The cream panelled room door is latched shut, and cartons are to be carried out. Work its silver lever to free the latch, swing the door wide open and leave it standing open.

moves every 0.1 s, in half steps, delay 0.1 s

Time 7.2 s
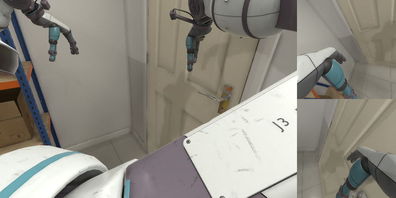C528 R551547425500600499526501597119t521486652i530630654m506630655e579503290 L411540434500600499474499403119t522514652i530370654m506370654e300532390

hold
R493506496503498500500t500503501i500497501m500496500 L493502496
R482512487508494500500t500507501i500493501m500493500 L484502490
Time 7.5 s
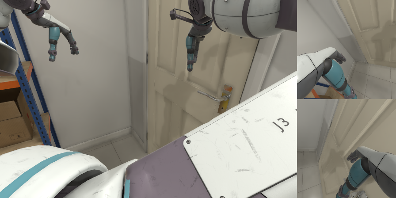C528 R551547425500600500526500597119t521487652i530629654m506629654e579503290 L411540434500600499474499403119t522514652i530370654m506370654e300532389

R480524475518488499500t500510501i500490501m500490500 L472504483
R486532458528486497500t500511500i500490500m500490500 L462504476
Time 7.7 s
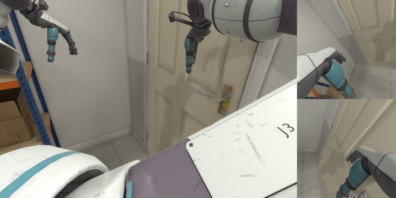C528 R549549424500600505522495597108t521494653i530622655m506623654e581506286 L408541432500600499474499404119t522514652i530370654m506370654e298533388

R503540446537484500500t500510500i500491500m500489500e553598400 L455506469
R517544441545484503500t500510500i500490500m500489500e553622380 L451508465
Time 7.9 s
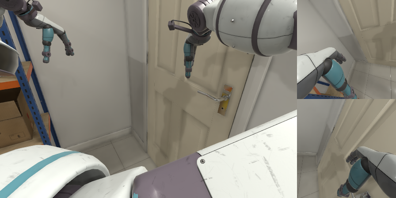C528 R548553419501599517517483597095t522501653i530615655m506616654e586515277 L404541429500600500474500404119t522514652i530370654m506370654e294535385

R524544445547486504500t500510500i500490500m500489500e545636381 L449508466
R521540456545490503500t500511500i500490500m500489500e536644400 L451506470
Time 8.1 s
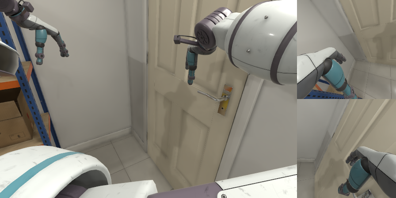C528 R551557414498594533513467594082t522507653i530609655m506609654e591528264 L399542426500600500474500403119t521514652i530370654m506370654e289536380

R520536466542494503500t500511500i500490500m500489500e524650419 L455506474
R518536473541496501500t500502500i500499500m500499500e517670435 L453508476497500500500
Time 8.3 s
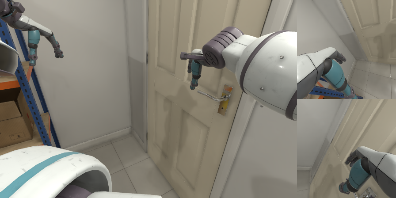C528 R553560411497588547511453588068t521514653i530602655m506602655e594543256 L394543423500600500474500404119t522514652i530370654m506370654e285538377

R516534479542498500500t500510499i500494499m500497499e507686451 L448510470
R514532483541500499500t500499500i500498500m500497500e494676463 L439510465
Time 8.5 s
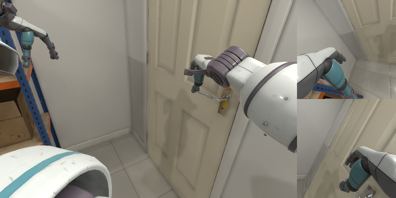C528 R554563409496580560510441580065t522516653i530601655m506602654e595561251 L389543420501600499474499403119t521514652i530370654m506370654e281540372

R511528486538504499500t500502500i500496500e484646470 L434510462
R509522492533508499500t500507500i500495500m500497500e482620479 L432510463499500499500
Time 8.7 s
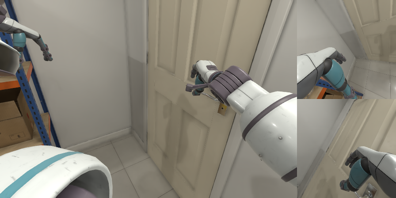C528 R555565408497571570510431571061t521517653i530599655m506598654e593577248 L383545416500600499474499403119t521514652i530370654m506370654e276543366

R506522497528508497500t500500501i500499500m500499500 L432512463
R506520503525510497500t500499500 L434514462
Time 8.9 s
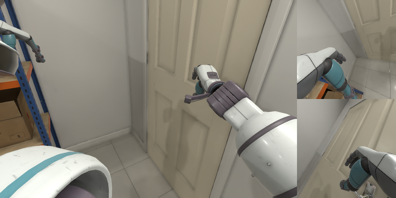C528 R556566408499564577512424563055t522521653i530596655m506597654e591588247 L376546413501600499474499403119t522514652i530370654m506370654e271547360

R507520504525512497500t500497500 L435516460
R504520507525516497500 L438514460
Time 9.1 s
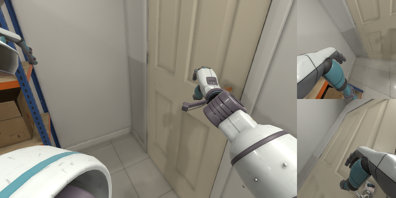C528 R556568408503557582513418556059t521518653i530597655m506597654e589599247 L369547409501600499474499404119t522514652i530370654m506370654e267550353

R501522510527522496500 L441514460
R500524517528528494500e428666561 L443512463497498500500
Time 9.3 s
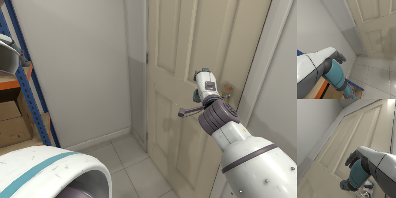C528 R557570409509549587516413547059t521518653i530597655m506597654e583614251 L363548404501600499474499404119t522514652i530370654m506370654e264554345

R500526525527538493500e422654578 L446512466
R500528531525546492500e423630590 L452510469
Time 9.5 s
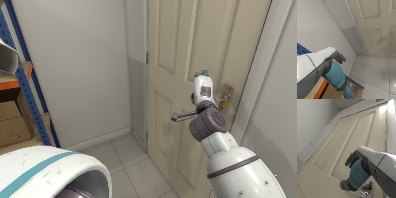C528 R558572412521540589519409537059t521518653i530597655m506597654e576629258 L358550401502600498475499403119t522514652i530370654m506370654e261557339

R496524533520556492500e414624614 L458510472
R494522531516564490500e397622637 L463508474
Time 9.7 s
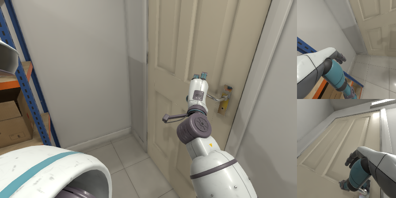C528 R558574415537533587522406526059t521518653i530597655m506597654e568641269 L354551398501600498475499403119t521514652i530370654m506370654e259559333

R493516524507564490500e395600638 L472508480
R493514516500560489500e408572617 L477508486
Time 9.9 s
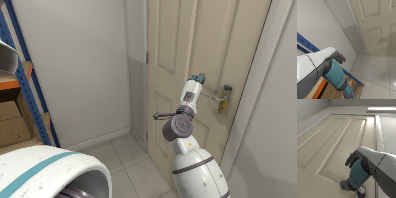C528 R558575417556528578523404518059t522518653i530597655m506597654e557652282 L351551396501600498475499403119t522514652i530370654m506370654e258561330

R499506504497552489500e432542588
R501504496497542489500 L496500496
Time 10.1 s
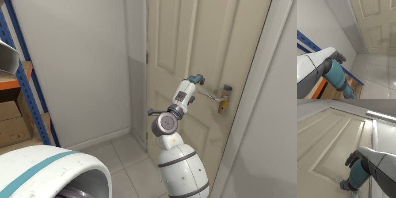C528 R558575417570526566522404514059t522518653i530597655m506597654e550657292 L349552395501600498475498403119t522514652i530370654m506370654e258562327

R504504493497532489500
R504504493497524492500
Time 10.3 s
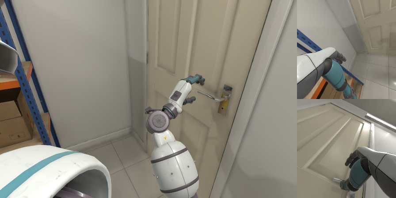C528 R558576416578524557520403512059t522518653i530597655m506597654e546659296 L349552395501600498475498403119t522514652i530370654m506370654e258562327

R503502494499514496500
R503502497499506499500
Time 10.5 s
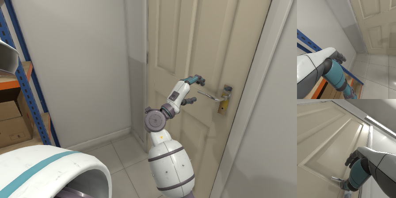C528 R559576415582522553519403512059t522518653i530597655m506597654e545659298 L349552395501600498475498403119t522514652i530370654m506370654e258562327

hold
hold
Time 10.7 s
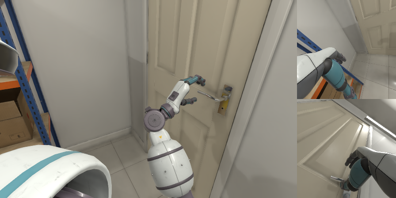C528 R559576415582522552519403512059t522518653i530597655m506597654e545659298 L349552395501600498475498403119t522514652i530370654m506370654e258562327

R500500500
R506504503t500503500i500497500m500497500
R524514513t500507500i500494500m500494500
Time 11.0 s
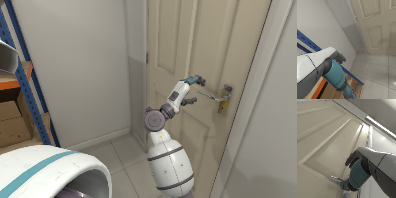C528 R559576415582522552519403512059t522518653i530597655m506597654e545659298 L349552395501600498475498403119t522514652i530370654m506370654e258562327

R541524524t500510500i500491500m500491500
R549530530t500511500i500489500m500490500e517492489 L500500500
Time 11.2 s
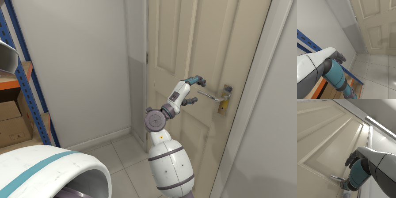C528 R562577416582522552519403512050t522523653i530593655m506593654e545659297 L349552395501600498475498403119t522514652i530370654m506370654e258562327

R549530530t500511500i500489500m500489500
R549524527t500510500i500489500m500489500
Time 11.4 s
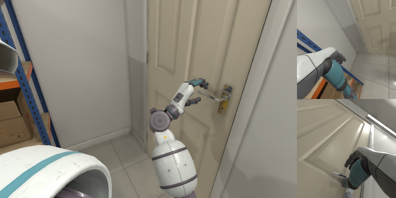C528 R567581420582523552519403512036t522529653i530586655m506586654e547658296 L349552395501600498475498403119t522514652i530370654m506370654e258562327

R541520524t500510500i500494500m500490500
R531518520499500499500t500503500i500494500m500495500
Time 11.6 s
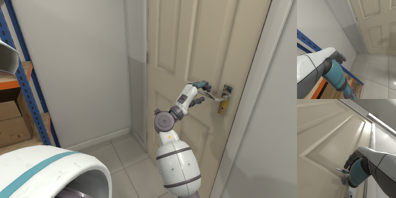C528 R572583422582522552519403512023t522536653i530579655m506579655e548658296 L349552395501600498475498403119t522514652i530370654m506370654e258562327

R518520513494500497500t500504500i500496500m500497500
R510520504490500493500t500502499i500497499
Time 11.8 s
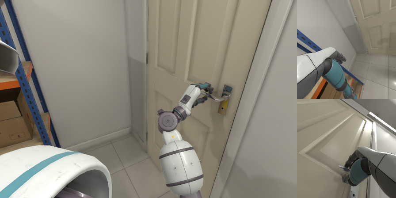C528 R575585424583522552518403513017t522539654i530577655m506576654e549657295 L349552395501600498475498403119t522514652i530370654m506370654e258562327

R503520497484498490500t500501500i500499500e527486473
R501522496477498486500t500501500i500498500e537478466
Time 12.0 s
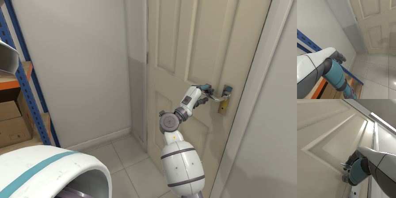C528 R575587424583522551516403517014t522541653i530575655m506575655e551656293 L349552395501600498475498403119t522514652i530370654m506370654e258562328

R503524494472500483500t500505499i500495499m500498499e541472462
R504524493469500480500t499501500i500498499m500499500
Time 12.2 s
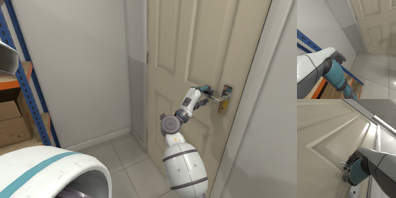C528 R576589424584522549511404525014t522541653i530576655m506575654e555654289 L349552395501600498475498403119t522514652i530370654m506370654e258562328

R506524492466500480500
R506526489465500479500i500499500m500501501
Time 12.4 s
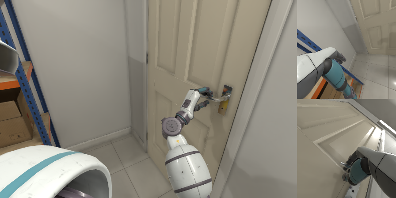C528 R576591423586521547504406535011t522543653i530575655m506574654e559650285 L349552395501600498475498403119t522514652i530370654m506370654e258562327

R507524487465500479500m500501500
R510522487468500479500e550452459
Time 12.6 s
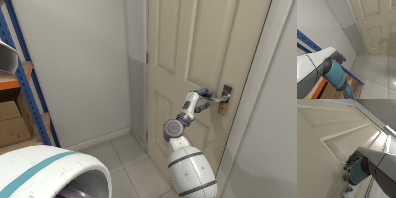C528 R577594422588520544497411546014t521542653i530577655m506574655e563647281 L349552395501600498475498403119t522514652i530370654m506370654e258562327

R507518487472500483500i500496499
R503516489476500487500
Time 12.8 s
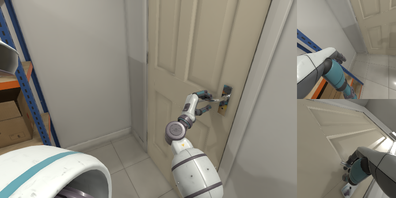C528 R578595420589518542491418556014t521541653i530577655m506575654e568642278 L349552395501600498475498403119t522514652i530370654m506370654e258562327

R493510487483500491500i500495499
R476506484490504496500i500495499
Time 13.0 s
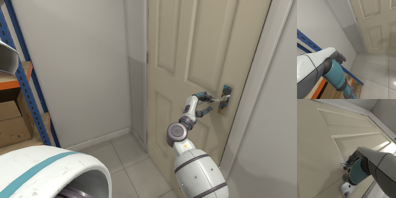C528 R578597419590518540488423562014t521541653i530576655m506575654e570639276 L349552395501600498475498403119t522514652i530370654m506370654e258562327

R456502479499508499500i500494499
R429500474504510501500i500493498e465540524
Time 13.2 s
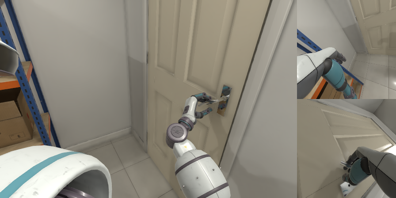C528 R575597418591518538488424564014t521541653i530577655m506575654e568641277 L349552395501600498475498403119t522514652i530370654m506370654e258562328

R410496472510512504500e446556537
R395488474520512511500e424572554
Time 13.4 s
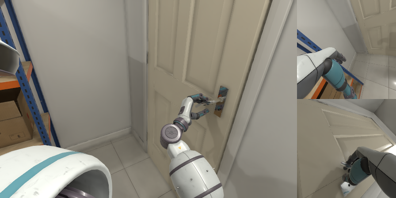C528 R568597415592518535491423563013t521541653i530575655m506575654e564646280 L349552395501600498475498403119t522514652i530370654m506370654e258562328

R388482479530512516500i499494498e404582568
R387480483535510516500e391580575
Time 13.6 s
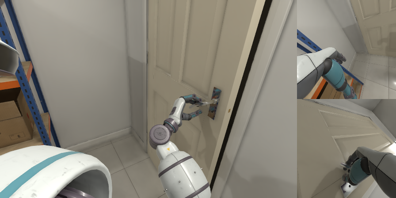C528 R558596412592519533497419558012t521541653i530574654m506575654e555654287 L349552395501600498475498403119t522514652i530370654m506370654e258562328

R390480486535512516500e387572576
R391480487534512514500i500497499e388558578
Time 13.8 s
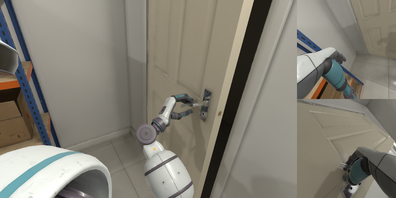C528 R547594411592521532503412548011t521541653i529572654m506575654e544661294 L349552395501600498475498403119t522514652i530370654m506370654e258562328

R394480490531512511500i500499500e394546575
R398484491525512509500e401536568
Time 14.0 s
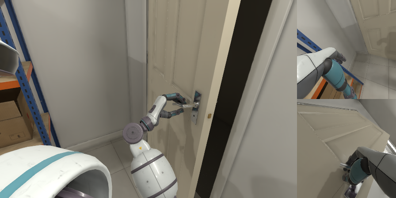C528 R537592409593522531509408538011t521541653i530572654m506575654e534666301 L349552395501600498475498403119t522514652i530370654m506370654e258562328

R407486494521510507500i500500501e408526561
R417488496517510506500e419518552
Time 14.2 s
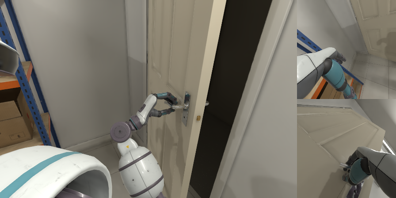C528 R527591409593522529513405530012t521541653i529572654m506575654e524669307 L349552395501600498475498403119t522514652i530370654m506370654e258562328

R426490497516508504500i501500500e428514547
R434490498514508503500i500500499e438508542
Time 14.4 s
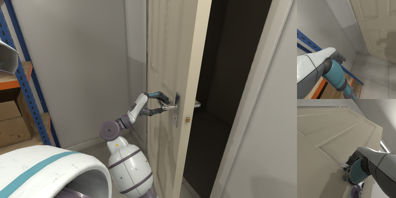C528 R519589408593523528516404524012t521541653i530573655m506575654e517670312 L349552395501600498475498403119t522514652i530370654m506370654e258562328

R443494500511506503500e446506537
R452492500511506503500e455502531
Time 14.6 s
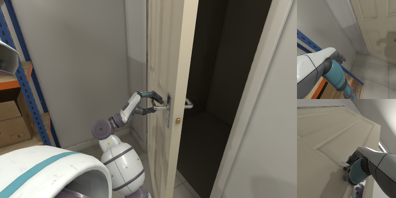C528 R512589408594522527518403519012t521541653i530573654m506575654e512671316 L349552395501600498475498403119t522514652i530370654m506370654e258562328

R462496501508506503500e462502524
R469496503507504501500i500500501
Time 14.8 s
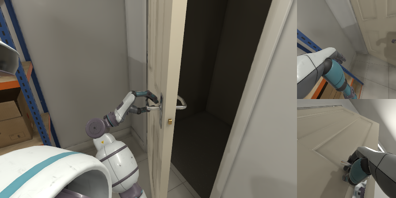C528 R508588408594522526519403515012t521541653i530573654m506575654e508671318 L349552395501600498475498403119t522514652i530370654m506370654e258562328

R479498501i500501501
hold
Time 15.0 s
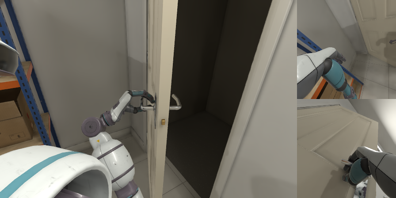C528 R505588408594522525519403513012t521541653i530574655m506574654e505671320 L349552395501600498475498403119t522514652i530370654m506370654e258562328

hold
hold
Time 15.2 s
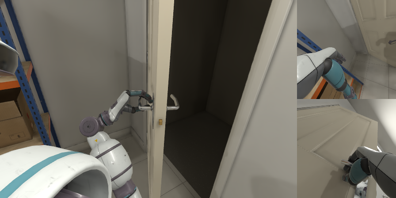C528 R504588408594522525520403513012t521541653i530574655m506574654e505671320 L349552395501600498475498403119t522514652i530370654m506370654e258562327

Rm500501501
R500498500i500501500m500502501
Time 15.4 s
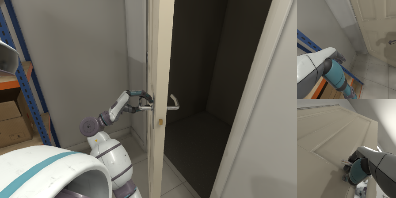C528 R504588408594522525520403513012t521541653i530574655m506574654e505671320 L349552395501600498475498403119t522514652i530370654m506370654e258562327

R497496500503502500500t500496500i500505500m500505501
R494490500504502501500t500492500i500508500m500509500
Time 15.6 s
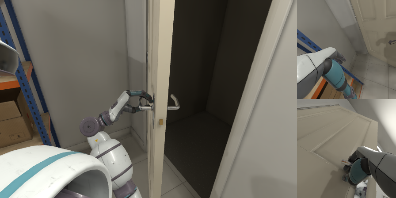C528 R504587408594522525520403513013t521541653i530575655m506575655e505671320 L349552395501600498475498403119t522514652i530370654m506370654e258562327

R492488503506502503500t500490500i500510500m500512500
R492486503506500503500t500489500i500510500m500511500
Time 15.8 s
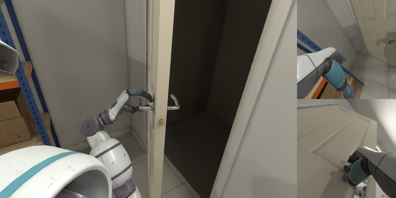C528 R504586408594522524520403511024t521536653i530580655m506581655e503670322 L349552395501600498475498403119t522514652i530370654m506370654e258562327

R492486503507502501500t501489500i500511500m500510500
R492486500507502501500t501489500i500511500m500509500
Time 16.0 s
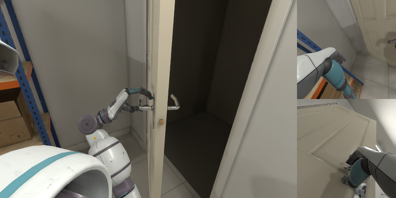C528 R503585408594523525521403509038t521529653i530587655m506589655e502670323 L349552395501600498475498403119t522514652i530370654m506370654e258562328

R480488497t500489500i500511500m500509500
R466490491i500507500
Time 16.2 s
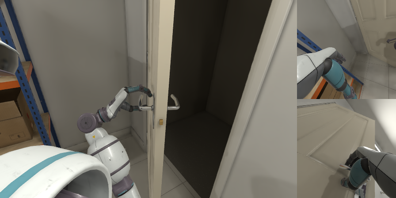C528 R502584408594523524522403506051t522523653i530594655m506594655e501670325 L349552395501600498475498403119t522514652i530370654m506370654e258562327

R443486486t500496500e465498518
R425482479501500499500e453498521
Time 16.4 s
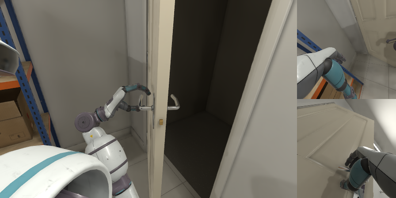C528 R498583407594523525522403506061t521518653i530599655m506599655e497670326 L349552395501600498475498403119t522514652i530370654m506370654e258562327

R415498460503494492500e473508493
R418520438506486483500e507522451
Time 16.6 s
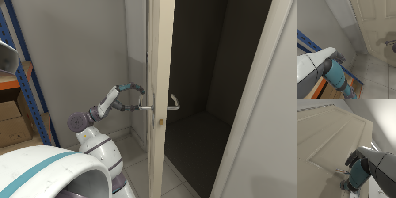C528 R490581405594522525521402506062t521517653i530599655m506599655e493670327 L349552395501600498475498403119t522514652i530370654m506370654e258562328

R431540419510480476500e548528418
R442550411513478473500e571524404
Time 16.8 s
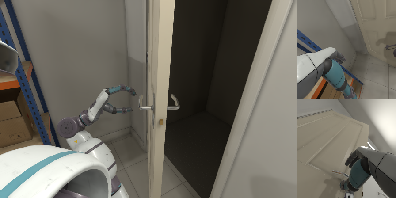C528 R481583398594515531514401504062t521517653i530599655m506599655e497673319 L349552395501600498475498403119t522514652i530370654m506370654e258562327

R451558411513476470500e588516401
R459560414516476470500e596506401
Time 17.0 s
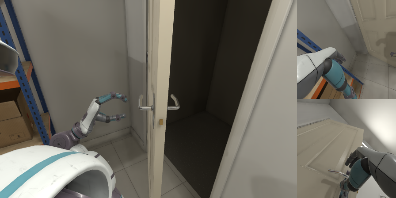C528 R476588390592505539505400500062t521517653i530599655m506599655e505675309 L349552395501600498475498403119t522514652i530370654m506370654e258562327

R479560417514474472500e610492401
R500562421513472476500e625476398
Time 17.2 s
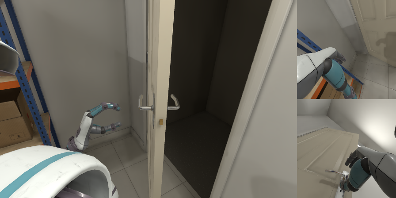C528 R471593382588493548495400495062t521517653i530599655m506599655e516674300 L349552395501600498475498403119t522514652i530370654m506370654e258562327

R527564425509470477500e635462383
R547564431506468480500e643442380
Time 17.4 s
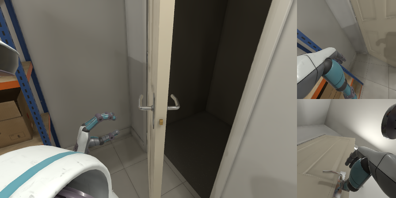C528 R472598374581484556488401490062t521517653i530599655m506599655e529671289 L349552395502600498475498403119t522514652i530370654m506370654e258562327

R565562438504468484500e637428372
R575558448503470486500e632410377
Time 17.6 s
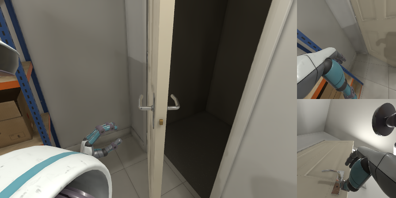C528 R476604368573478565482402487062t521517653i530599655m506599655e543664276 L349552395502600498475498403119t522514652i530370654m506370654e258562327

R582554452501470487500
R588552458501470487500
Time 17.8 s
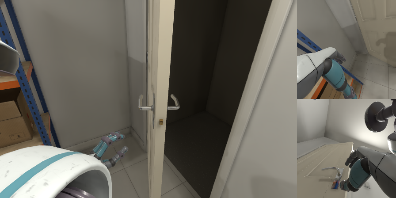C528 R483610363564474572479403484062t521517653i530599655m506599655e556653265 L349552395502600498475498403119t522514652i530370654m506370654e258562327

R595552462500472489500
R602552466497472489500
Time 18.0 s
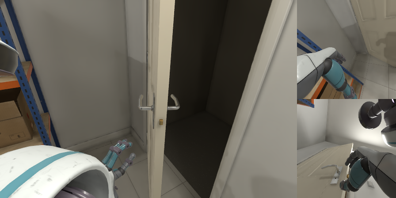C528 R492615359555471578477404481062t521517653i530599655m506599655e568640259 L349552395501600498475498403119t522514652i530370654m506370654e258562327

R608550469496470490500
R613550478496468487500
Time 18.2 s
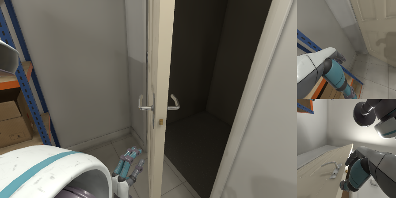C528 R501620356545470584475405480062t521517653i530599655m506599655e578625254 L349552395501600498475498403119t522514652i530370654m506370654e258562327

R613548489497468486500
R612544504497468486500
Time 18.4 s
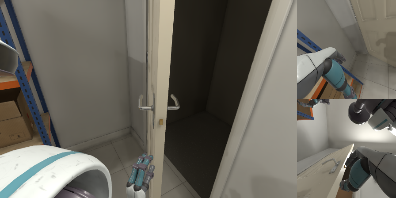C528 R512624354533469589474406478062t521517653i530599655m506599655e585611251 L349552394501600498475498403119t522514652i530370654m506370654e258562327

R606540521496466484500
R596534540497466483500
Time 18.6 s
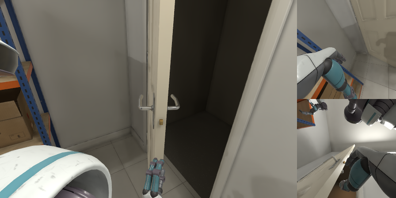C528 R522629354521468593472407475062t521517653i530599655m506599655e588602250 L349552395501600498475498403119t522514652i530370654m506370654e258562327

R586528558497468480500
R575522578499468479500e511482528
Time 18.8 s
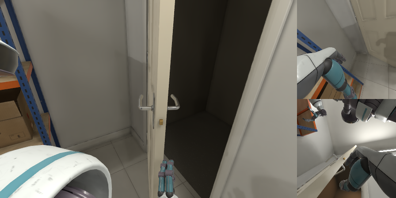C528 R530632359507468594469409471062t521517653i530599655m506599655e590598251 L349552395501600498475498403119t522514652i530370654m506370654e258562327

R563516592499470479500
R551510605499472479500
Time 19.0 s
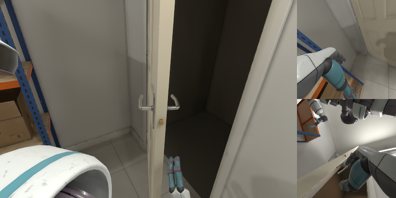C528 R537634367494468594465412468062t521517653i530599655m506599655e591597255 L349552395501600498475498403119t522514652i530370654m506370654e258562327

R539504608499474479500
R528498602499478482500
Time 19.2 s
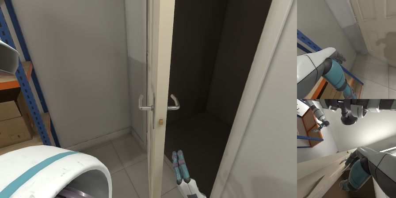C528 R541635377482468593462415464062t521517653i530599655m506599655e590601260 L349552395501600498475498403119t522514652i530370654m506370654e258562327

R518496589500484486500
R510498566500490489500
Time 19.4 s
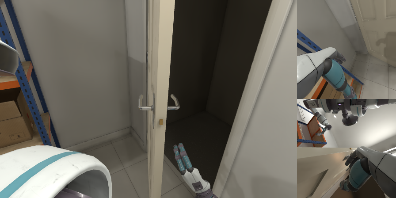C528 R543635387473469591460417460062t521517653i530599655m506599655e589605265 L349552395501600498475498403119t522514652i530370654m506370654e258562327

R506498542499494493500
R503498520
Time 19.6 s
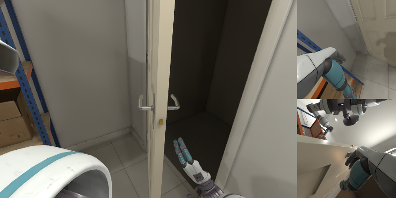C528 R544635393468470590459419458062t521517653i530599655m506599655e589607269 L349552395501600498475498403119t522514652i530370654m506370654e258562327

hold
R500500500500500500500
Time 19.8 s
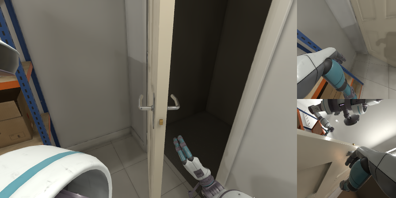C528 R544635395468471590458419459062t521517653i530599655m506599655e589607269 L349552395501600498475498403119t522514652i530370654m506370654e258562327

hold
R500500500
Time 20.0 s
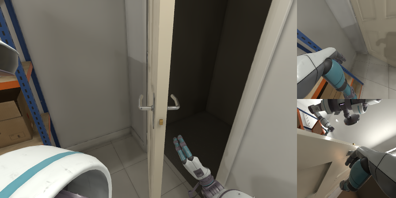C528 R544635395467471590458419458062t521517653i530599655m506599655e589607269 L349552395501600498475498403119t522514652i530370654m506370654e258562327

R487500499
R467500499
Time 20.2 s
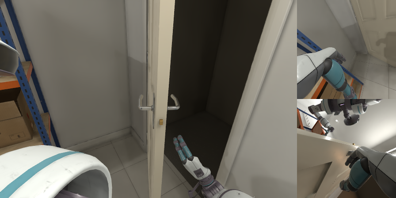C528 R544635395468471590458419459062t521517653i530599655m506599655e589607269 L349552395501600498475498403119t522514652i530370654m506370654e258562327

R453500501
R452500503
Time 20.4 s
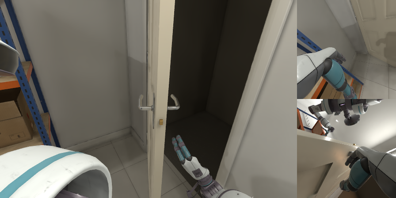C528 R540635395468471590459419459062t521517653i530599655m506599655e588608269 L349552395501600498475498403119t522514652i530370654m506370654e258562327

R453500507
R455500508
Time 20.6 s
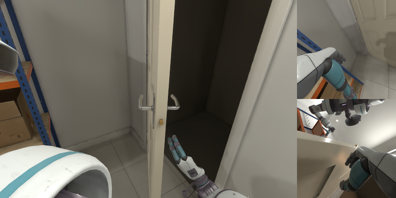C528 R535635395468471590458419459062t521517653i530599655m506599655e588609270 L349552395501600498475498403119t522514652i530370654m506370654e258562327

R455500511
R456502513500498500500
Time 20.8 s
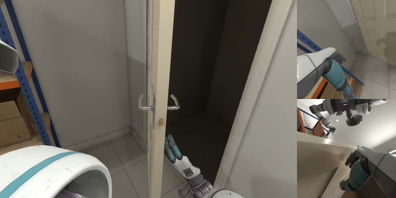C528 R531635396468470590459419459062t521517653i529599655m506599655e587610271 L349552395501600498475498403119t522514652i530370654m506370654e258562327

R448502515
R442500518
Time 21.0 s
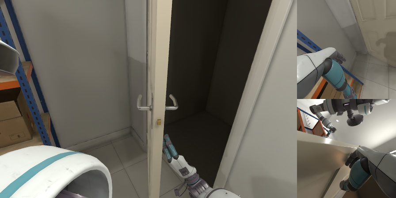C528 R526635398467470590459419458062t521517653i529599655m506599655e586613272 L349552395501600498475498403119t522514652i530370654m506370654e258562327

R433500521i501501500
R425500527
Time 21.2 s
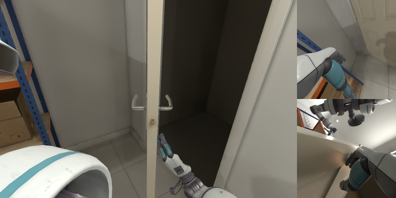C528 R520635400467470590459419458062t521517653i529599655m506599655e585615274 L349552395501600498475498403119t522514652i530370654m506370654e258562327

R409502534499498499500
R398502539
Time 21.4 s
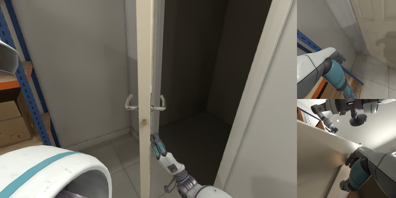C528 R513635402467470590459419458062t521517653i529599655m506599655e583620277 L349552395501600498475498403119t522514652i530370654m506370654e258562327

R391500544499498499500
R390498548
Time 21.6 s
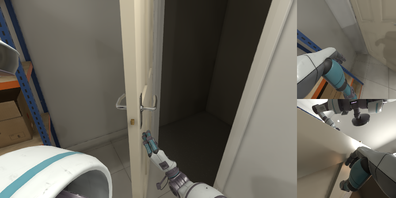C528 R502635406466470589459419458062t521517653i529599655m506599655e580625282 L349552395501600498475498403119t522514652i530370654m506370654e258562328

R391498552499498499500i501501500
R392500554
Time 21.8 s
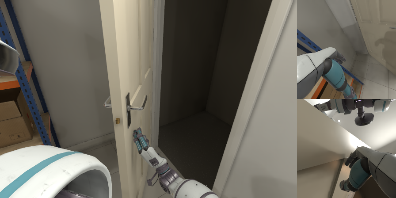C528 R491635411466470589460419458062t521517653i530599655m506599655e575631288 L349552395501600498475498403119t522514652i530370654m506370654e258562328

R395500556
R397496558499498499500
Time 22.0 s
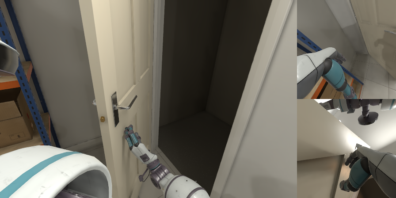C528 R480635417465470589460419457062t521517653i530600655m506599655e570636295 L349552395501600498475498403119t522514652i530370654m506370654e258562328

R399496561
R401496562
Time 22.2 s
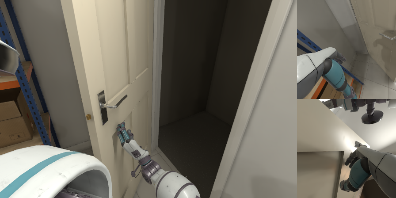C528 R470634423465470589460419457062t521517653i530599655m506599655e565640302 L349552395501600498475498403119t522514652i530370654m506370654e258562328

R404496562
R407494565
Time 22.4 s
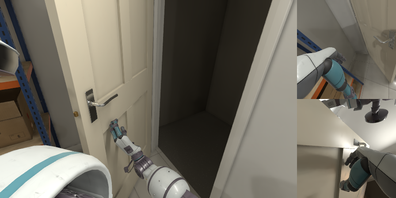C528 R460634429465470589460419457062t521517653i530600655m506599655e558644309 L349552395501600498475498403119t522514652i530370654m506370654e258562328

R409492568i500499500
R412492568
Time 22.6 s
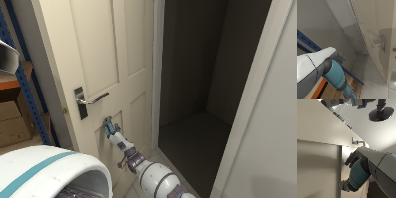C528 R451634436464470589460419457062t521517653i530600655m506599655e552647317 L349552395501600498475498403119t522514652i530370654m506370654e258562328

R414492569
R416492569
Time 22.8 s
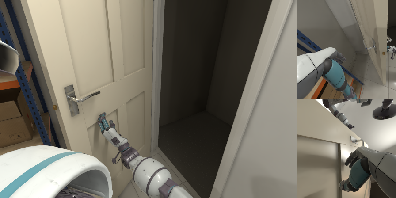C528 R442633442464470589460419457062t521517653i530599655m506599655e545649324 L349552395501600498475498403119t522514652i530370654m506370654e258562328

R418492571499500499500e438492585
R419490572
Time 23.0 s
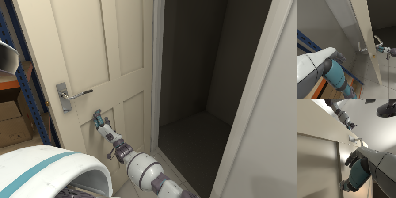C528 R434632449464470589460419457062t521517653i530599655m506599655e538649333 L349552395501600498475498403119t522514652i530370654m506370654e258562328

R422488575i499501500
R423490573
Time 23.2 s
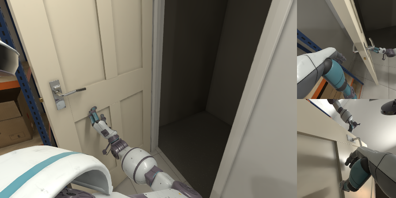C528 R426631457464470588460419456062t521517653i530599655m506599655e531647341 L349552395501600498475498403119t522514652i530370654m506370654e258562328

R432488571
R438490565
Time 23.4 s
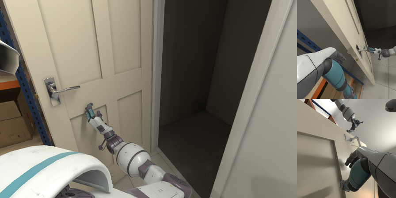C528 R418630464464470588460419456062t521517653i529599655m506599655e523646348 L349552395501600498475498403119t522514652i530370654m506370654e258562328

R445488561
R450488558i501500500e446470556
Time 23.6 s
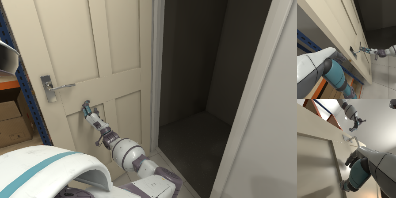C528 R412629470464470588460419457062t521517653i529599655m506599655e517645353 L349552395501600498475498403119t522514652i530370654m506370654e258562328

R455490554e450468552
R459490549
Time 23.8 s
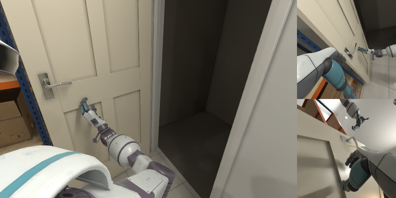C528 R407628476464470588460419457062t521517653i530599655m506599655e511641359 L349552395501600498475498403119t522514652i530370654m506370654e258562328

R460492545
R466492542
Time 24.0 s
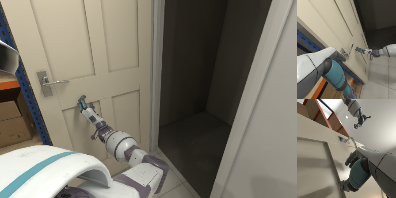C528 R403627481464470588460419457062t521517653i530599655m506599655e506639363 L349552395501600498475498403119t522514652i530370654m506370654e258562328

R469492540
R472492534
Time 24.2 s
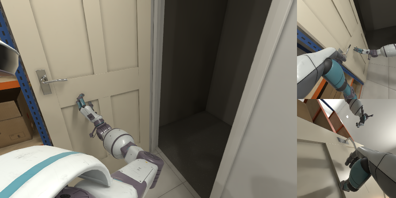C528 R400626485464471589460419457062t521517653i530599655m506599655e501637366 L349552395501600498475498403119t522514652i530370654m506370654e258562328

R474492531
R479492527
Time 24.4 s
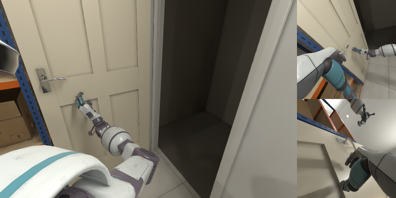C528 R397625489464471589460419457062t521517653i530599655m506599655e497635368 L349552395501600498475498403119t522514652i530370654m506370654e258562328

R482496524
R486498520
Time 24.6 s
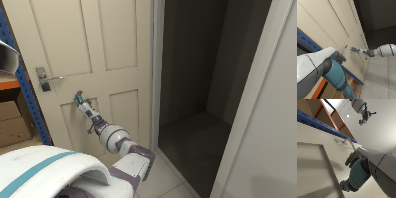C528 R395624491464471589460419457062t521517653i530599655m506599655e494634370 L349552395501600498475498403119t522514652i530370654m506370654e258562328

R490498513
R497498506500502500500
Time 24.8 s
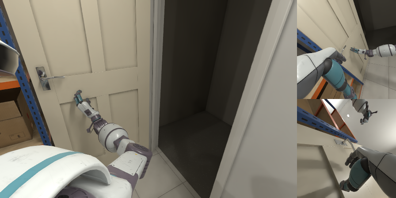C528 R394624493464471589460419457062t521517653i530599655m506599655e492633371 L349552395501600498475498403119t522514652i530370654m506370654e258562328

hold
hold
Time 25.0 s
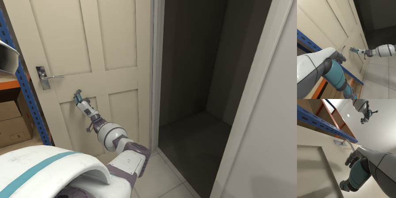C528 R393624494465471589459419457062t521517653i530599655m506599655e491633371 L349552395501600498475498403119t522514652i530370654m506370654e258562327

R500500500
R500502494t500498500i500502500m500503500
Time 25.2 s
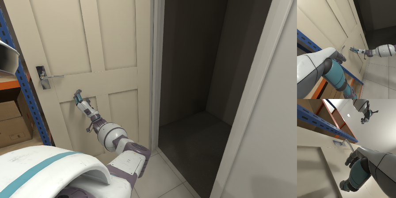C528 R393624494465471589459419457062t521517653i530599655m506599655e491633371 L349552395501600498475498403119t522514652i530370654m506370654e258562327

R506504475t500494500i500506500m500506500
R511510449t500491500i500509500m500509500
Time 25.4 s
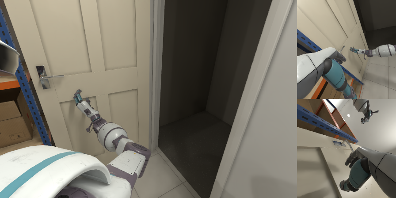C528 R393624493465471589459419457064t521516653i530600655m506601655e493634370 L349552395501600498475498403119t522514652i530370654m506370654e258562328

R519514425t500489500i500510500m500510500
R520518410t500489500i500510500m500511500e568550441
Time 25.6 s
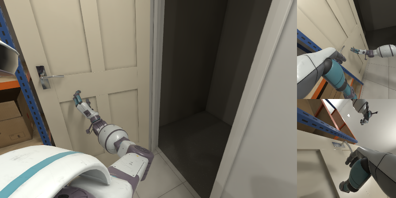C528 R395625487465471589459419458076t521510653i530607655m506607655e499638365 L349552395501600498475498403119t522514652i530370654m506370654e258562327

R521520402t500489500i500510500m500511500e568550435
R520522401t500489500i500511500m500511500e564546434
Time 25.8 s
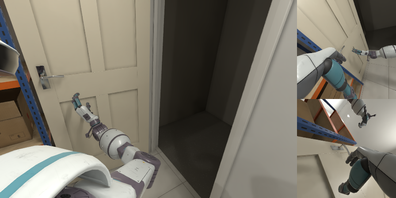C528 R397627478465472589459419458090t521503654i530613655m506614655e506643359 L349552395501600498475498403119t522514652i530370654m506370654e258562327

R520518407t500489500i499507501m500510500e557536441
R517516418t500490498i499506500m500510499e548528446
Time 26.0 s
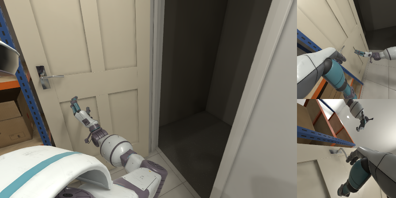C528 R399629468465472589459419458105t521495653i530621655m506621655e512648352 L349552395502600498475498403119t522514652i530370654m506370654e258562327

R513512436t500493499i500506499m500508500e535520459
R510510456i500506498
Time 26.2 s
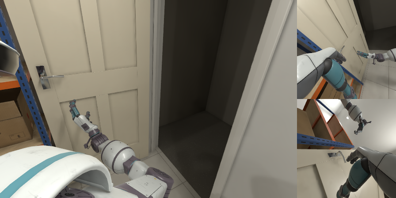C528 R401631460465472589459419458116t521489652i530624655m506627655e516650347 L349552395501600498475498403119t522514652i530370654m506370654e258562327

R504506479m500502500
hold
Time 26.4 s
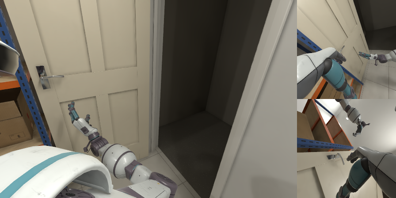C528 R402631456465471589459419458119t521487652i530627654m506630655e518651346 L349552395501600498475498403119t522514652i530370654m506370654e258562328

hold
hold
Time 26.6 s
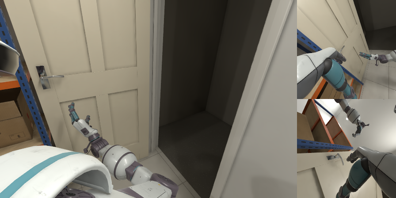C528 R402632456465471589459419458119t521487652i529625655m506630655e518651346 L349552395501600498475498403119t522514652i530370654m506370654e258562328

hold
hold
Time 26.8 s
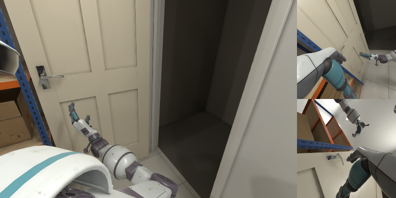C528 R402632456465471589459419457119t521487652i529625655m506630655e518651346 L349552395501600498475498403119t522514652i530370654m506370654e258562328

hold
hold
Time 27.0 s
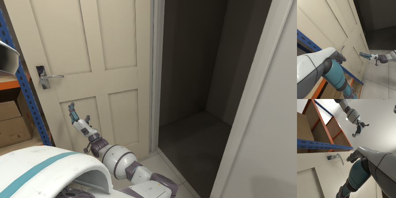C528 R402632456465471589459419457119t521487652i529625655m506630655e518651346 L349552395501600498475498403119t522514652i530370654m506370654e258562328

hold
hold
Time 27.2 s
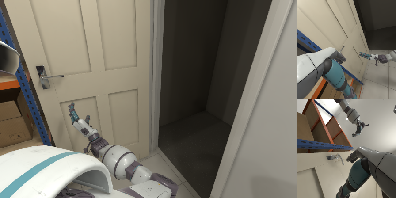C528 R402632456465471589459419457119t521487652i529625655m506630655e518651346 L349552395501600498475498403119t522514652i530370654m506370654e258562328

hold
hold
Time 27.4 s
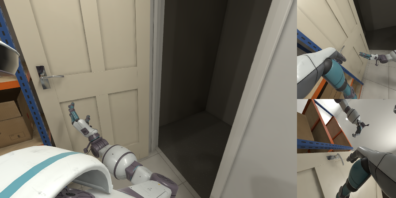C528 R402632456465471589459419457119t521487652i529625655m506630655e518651346 L349552395501600498475498403119t522514652i530370654m506370654e258562328

hold
hold
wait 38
done
